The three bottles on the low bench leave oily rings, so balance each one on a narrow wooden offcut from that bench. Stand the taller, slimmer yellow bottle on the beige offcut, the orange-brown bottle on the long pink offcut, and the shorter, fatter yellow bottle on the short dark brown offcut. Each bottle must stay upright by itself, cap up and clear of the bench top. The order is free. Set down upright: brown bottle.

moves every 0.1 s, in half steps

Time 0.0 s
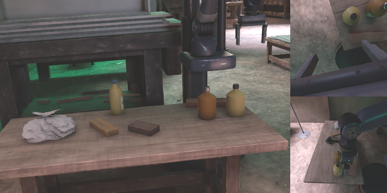C518 R618561619500600500401500490110e595469694

R498498501500500500460
R489504498500502500460
R475514493500504500460
R458526488500506500464
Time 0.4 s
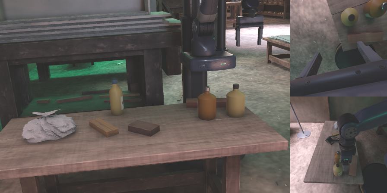C518 R614563618500600500400500491085e594469693

R441536482500510500500
R429544479500512500500
R422550476500510500500
R416552474500510500500
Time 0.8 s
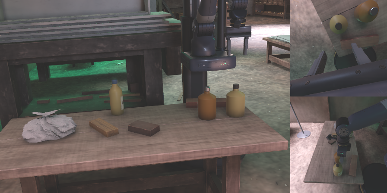C518 R598574613500600500400500500063e589472687

R416552474500510500500
R418552474498510501500
R420554476498508501500
R422552476500508500500
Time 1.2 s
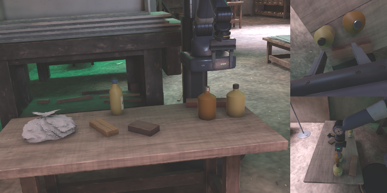C518 R580586606500600500400500506063e582479678

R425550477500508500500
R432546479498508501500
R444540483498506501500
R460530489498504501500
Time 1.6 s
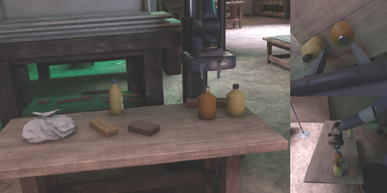C518 R567596602500600500401500512063e575486670

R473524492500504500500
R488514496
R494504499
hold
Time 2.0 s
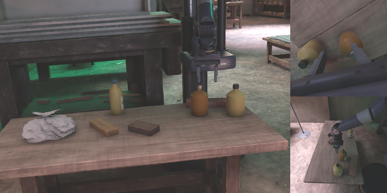C518 R564598601500600500401500513063e573489668

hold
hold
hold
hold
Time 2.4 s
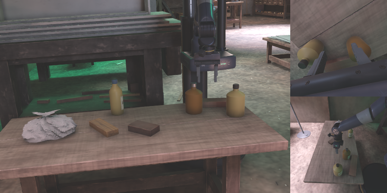C518 R564598601500600500401500513063e573489668

R500498503
hold
R500498503
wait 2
R491498519500502500500
R479500537500506500500
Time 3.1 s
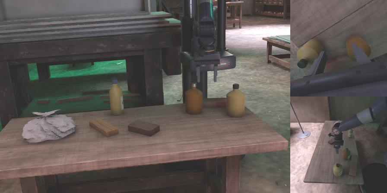C518 R563598602500600500401500514063e572488669

R468500552498510501500
R461502564498512501500
R459506570500512500500
R460516569500512500500
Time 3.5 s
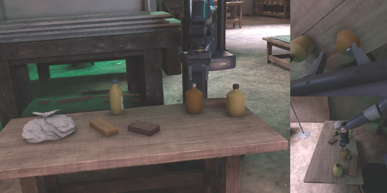C518 R555599615500600500402500522063e568482675

R473532546500508500500
R488544521
R496540505
R500530503
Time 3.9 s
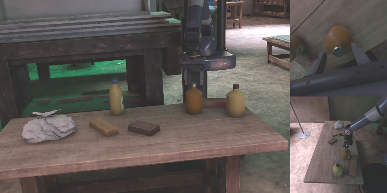C518 R551608621500600500403500525063e565484674

R500512500
hold
hold
hold
R501500502500502500460
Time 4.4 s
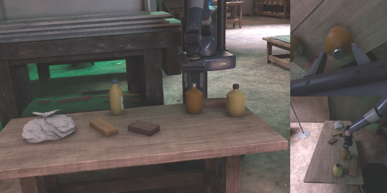C518 R551609621500600500403500525063e565485673

R501500502500502500460
R498500501500500500460
R498498501500498500460
R500498500500500500460
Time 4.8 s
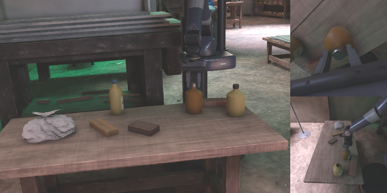C518 R551609621500600500403500526035e565485673

R501498502500500500465
hold
hold
hold
hold
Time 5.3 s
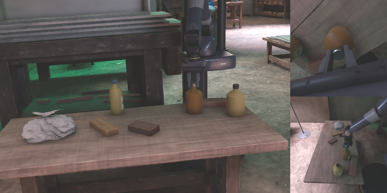C518 R551609621500600500403500526027e565485673

R501486502
R501470502
R504448502
R510432510498498501500
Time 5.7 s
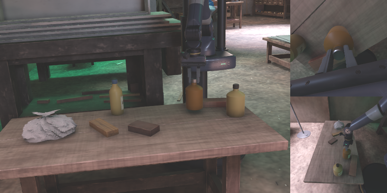C518 R552602622500600500403500525027e566482676

R528430527498494501500
R546438541500492500500
R559452554500488500500
R564468560500486500500
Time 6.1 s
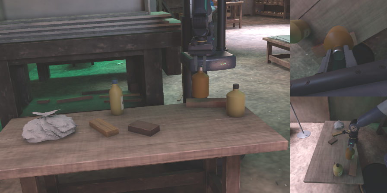C518 R563591631499600499402500518027e572472688

R563484559500486500500
R555498552502486499500
R537516535502490499500
R522530521500494500500
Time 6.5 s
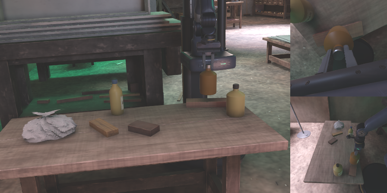C518 R573593641500600500400500510027e578468694

R511532512
R503522505
R500510503
R498500501
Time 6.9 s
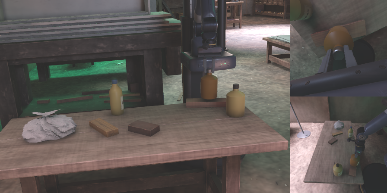C518 R574598642500600500400500509027e578470691

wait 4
R500496500
hold
hold
hold
R500502500
R501508502
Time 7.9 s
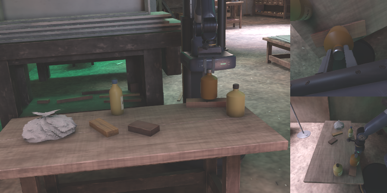C518 R574598642500600500400500509027e578470690

R501512502
R500512503
R500508503
R500502503
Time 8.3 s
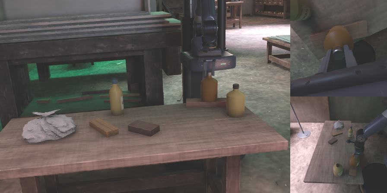C518 R574602642500600500400500509027e578472687

hold
R500498500
R500498500500498500500
hold
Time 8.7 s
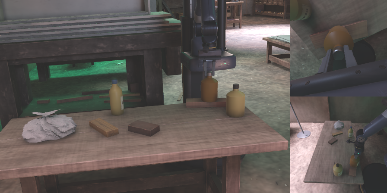C518 R574602642500600500400500508027e578472687

R500498503500500500500
R500502503500500500535
hold
hold
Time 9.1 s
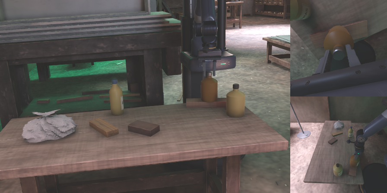C518 R574602642500600500400500508041e578472687

hold
hold
hold
hold
hold
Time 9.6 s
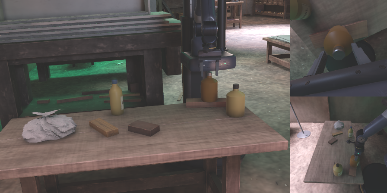C518 R574602642500600500400500508062e578472687

R502482499
R505466494
R514454478493496500500
R525454458486492500500
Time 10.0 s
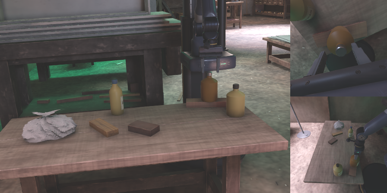C518 R575597641500600499400500508062e579469691

R536466440478488500500
R544486430474486501500
R546500426471488501500
R546508426469488497500
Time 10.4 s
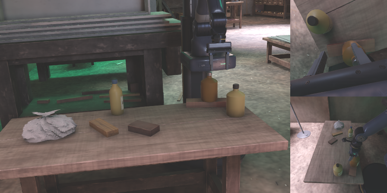C518 R585592625500598479400499498062e583469691

R544512430469490497500
R542514434472490498500
R536514443477492499500
R528514453482494498500
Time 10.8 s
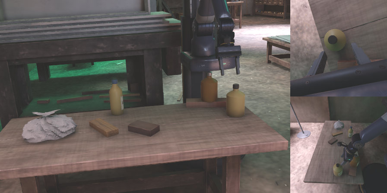C518 R594595611503592461400500491062e587473685

R520516466486496498500
R512514479492498499500
R506508491
hold
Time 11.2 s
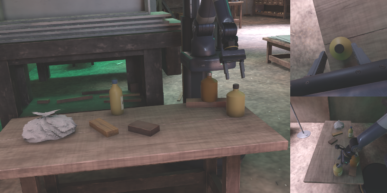C518 R598598605505589455401500489062e588476681

hold
hold
hold
R499514498
R501528494497498500500
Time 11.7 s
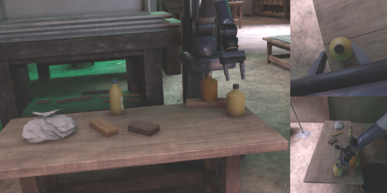C518 R598600605505589454401500488062e589477680

R501538492
R500536493
R498530494
R499520496
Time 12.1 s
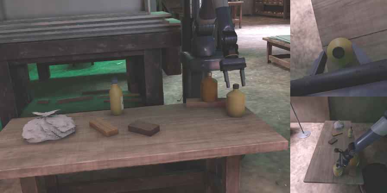C518 R598607603506588454401500488062e589482674

hold
R500502500
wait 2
R498498501500500500460
R498498501500500500460
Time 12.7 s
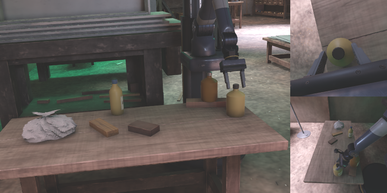C518 R598608603506589454401500488062e589483673

R498498501500500500460
R501498502500500500460
R501498502500500500460
R498498501500500500465
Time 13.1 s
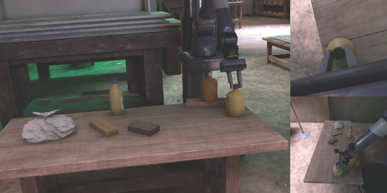C518 R598608603506589454401500488028e589483673

R498500501
hold
hold
hold
R492484499500502500500
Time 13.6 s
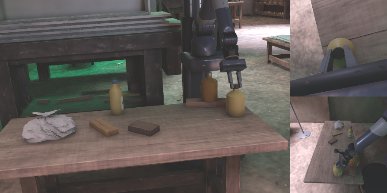C518 R598608603506589454401500488027e589483673

R482470495500504500500
R459456487497508500500
R437452483497514500500
R415452476500518500500
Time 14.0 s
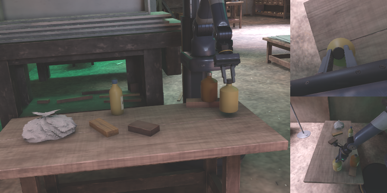C518 R587600600502589454400500496027e585480676

R403460473500520500500
R393468470497522500500
R395474471497522500500
R393476470498520501500
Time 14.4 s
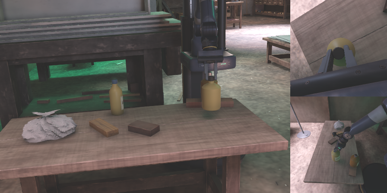C518 R565594593495589454401500512027e576479677

R392478468498520501500
R392480468498520501500
R395482471499518498500
R393484470499518498500
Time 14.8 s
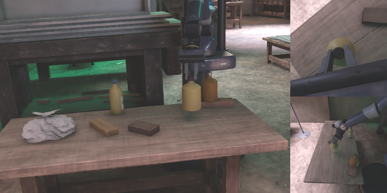C518 R541591585489589456403501526027e566483674

R393486470498518501500
R396486470498516501500
R395488471498516501500
R391492469498516501500
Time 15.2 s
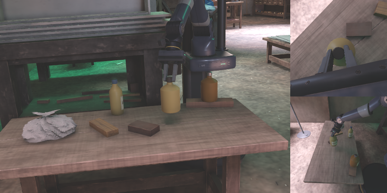C518 R517589578483589458407500538027e556491670

R398496469498514501500
R399500471498512501500
R410508475498510501500
R426516478498510501500
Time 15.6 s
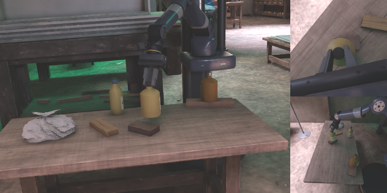C518 R496591572479589459411500546027e545504665

R444522483498508501500
R466522490
R483520497
R496510501
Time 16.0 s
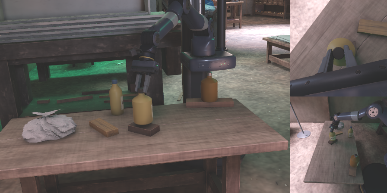C518 R489597569478589460412500548027e541514662

hold
hold
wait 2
R504492502
hold
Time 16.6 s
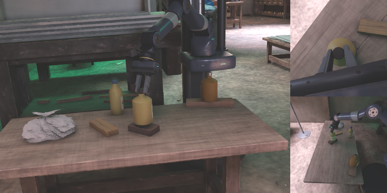C518 R489597569478589460412500548027e540514662

hold
hold
R501502502
R500508500
R498510501
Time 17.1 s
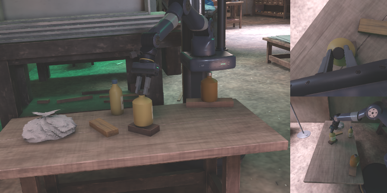C518 R489599569478589460412500548027e540515662

R498508501
R501506502
R501502502
hold
hold
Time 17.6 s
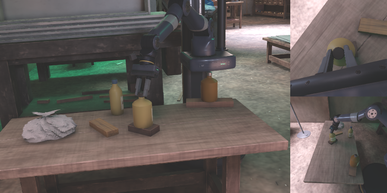C518 R489601569478589459412500548027e540516661

R501500502500502500535
hold
hold
hold
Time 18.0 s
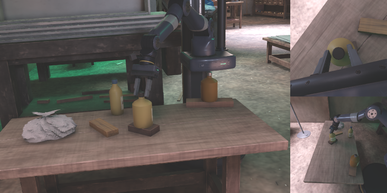C518 R489601569477589460413500549046e540516661

hold
hold
hold
hold
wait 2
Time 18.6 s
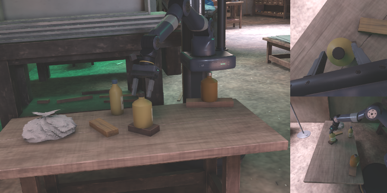C518 R489601569477589460413500549062e540516661

R500480510
R499460523498502501500
R489450547494504502500
R478450569491508504500
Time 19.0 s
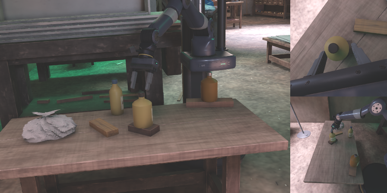C518 R487593576475587457414501551062e540508665

R466460587489512508500
R460474596485514510500
R455484600482516513500
R452490599483516514500
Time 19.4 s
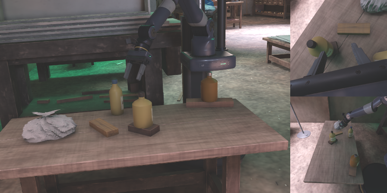C518 R477588597463579451420500560062e540492678

R451496600483516514500
R452498595483516514500
R458500580488516514500
R467500565491514511500
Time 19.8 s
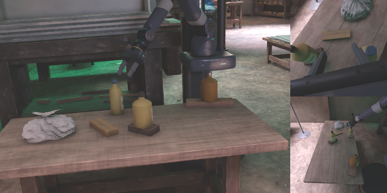C518 R468588614451570448427500568062e537486688

R473502553491510509500
R470502558493510507500
R467504562493510507500
R467506555493510507500
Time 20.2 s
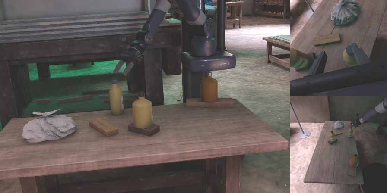C518 R461589628442562448433500575062e534485692

R474510540496508505500
R484510523498506501500
R495504511498504501500
R500500503
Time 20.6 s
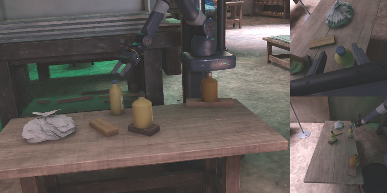C518 R458590632439560449436501577062e531486694

R500498500
hold
R497504500
R493516493
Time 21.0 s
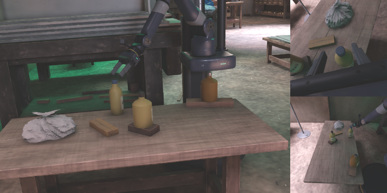C518 R457591632439560449436500577062e531486693

R488528489502500499500
R486534488
R489532491
R491524494
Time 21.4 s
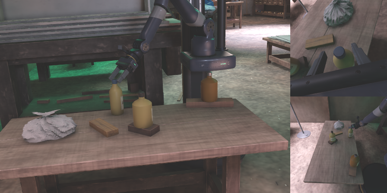C518 R454598629439561449436500577062e527492690

R495514496
hold
hold
hold
R501498502500500500460
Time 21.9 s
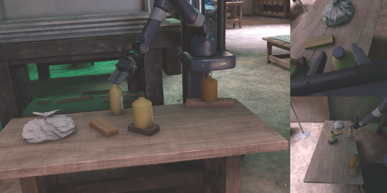C518 R454600629439561449436500577062e526494689

R501498502500500500460
R501498502500500500460
R500498500500500500460
R500498500500500500460
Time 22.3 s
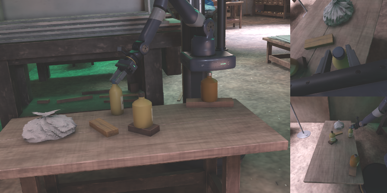C518 R453600629439561449436500577031e526494689

R501500502500500500464
hold
hold
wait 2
R500486497
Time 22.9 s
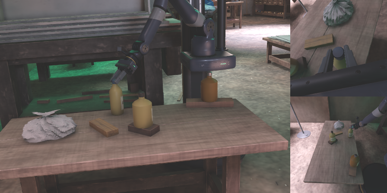C518 R454600629439561449436500577027e526494689

R500472493
R496452476500496503500
R491446460500494503500
R485446437498494501500
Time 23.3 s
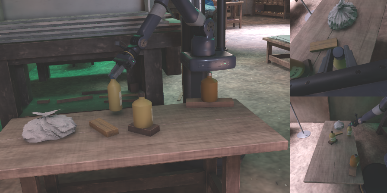C518 R452591622441562448434500575027e529491690

R483456419498492501500
R480466409497492502500
R479472407497492502500
R479478407498490501500
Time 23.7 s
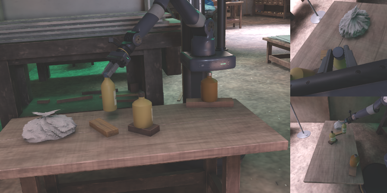C518 R448585602444561444430500571027e529496684

R482484408498490501500
R482490415500494503500
R484496421500494503500
R486508439
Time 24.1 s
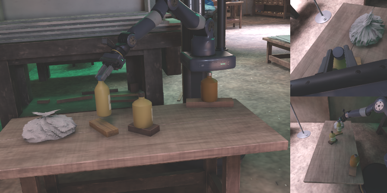C518 R444584584447561441426500567027e526509675

R491516455498496501500
R494518475
R496516488
R500508497
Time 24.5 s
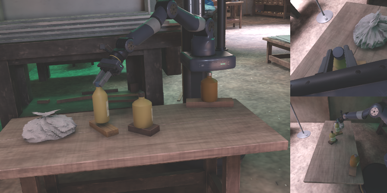C518 R443589578447561441425500566027e525518671

hold
hold
R501494502500500500500
hold
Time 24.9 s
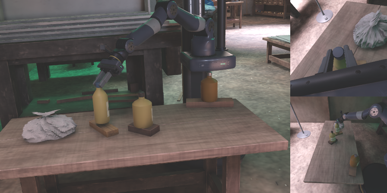C518 R443589578448561441425500566027e525519671

hold
R502502503
R503508505
R502510503
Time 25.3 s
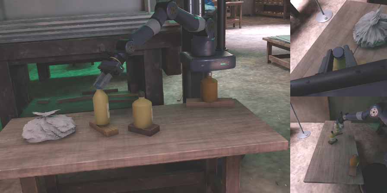C518 R443591578447561441425500566027e525520671

R502508503
R502506503
R502504503
hold
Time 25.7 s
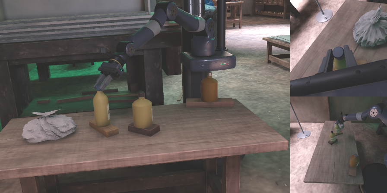C518 R443593578447561441425500566027e524521671

R501498502
hold
hold
R501500502500500500535
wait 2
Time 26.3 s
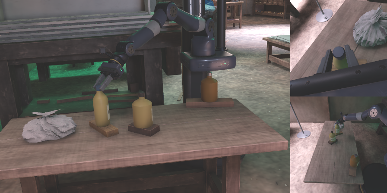C518 R443593578448561441425500566036e524521671

hold
hold
hold
hold
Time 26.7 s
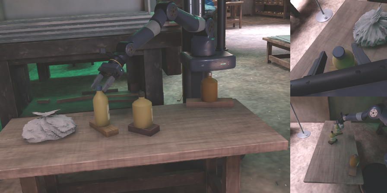C518 R443593578448561441425500566062e524521671

hold
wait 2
R506482508
R513464515
R522444524
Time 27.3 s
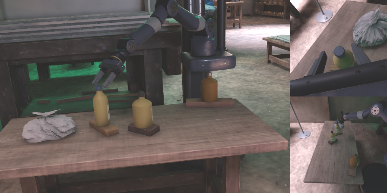C518 R444588580448561441425500566062e525517672

R528432529
R532424536
R535428539
R532438536
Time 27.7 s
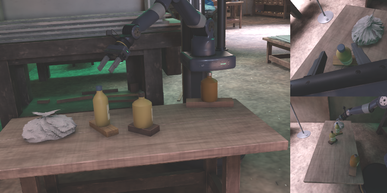C518 R451573588447561441425500566062e531500678

R527450532
R522464524
R514474517
R509486509
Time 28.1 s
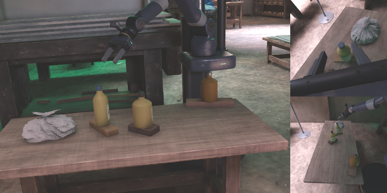C518 R455566593447561441425500566062e535491683

hold
hold
hold
hold
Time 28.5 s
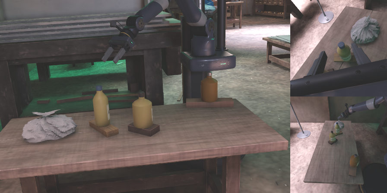C518 R455566593448561441425500566062e536490683

hold
hold
hold
hold
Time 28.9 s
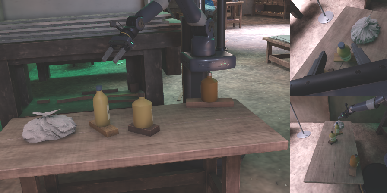C518 R455566593448561441425500566062e536490683

done
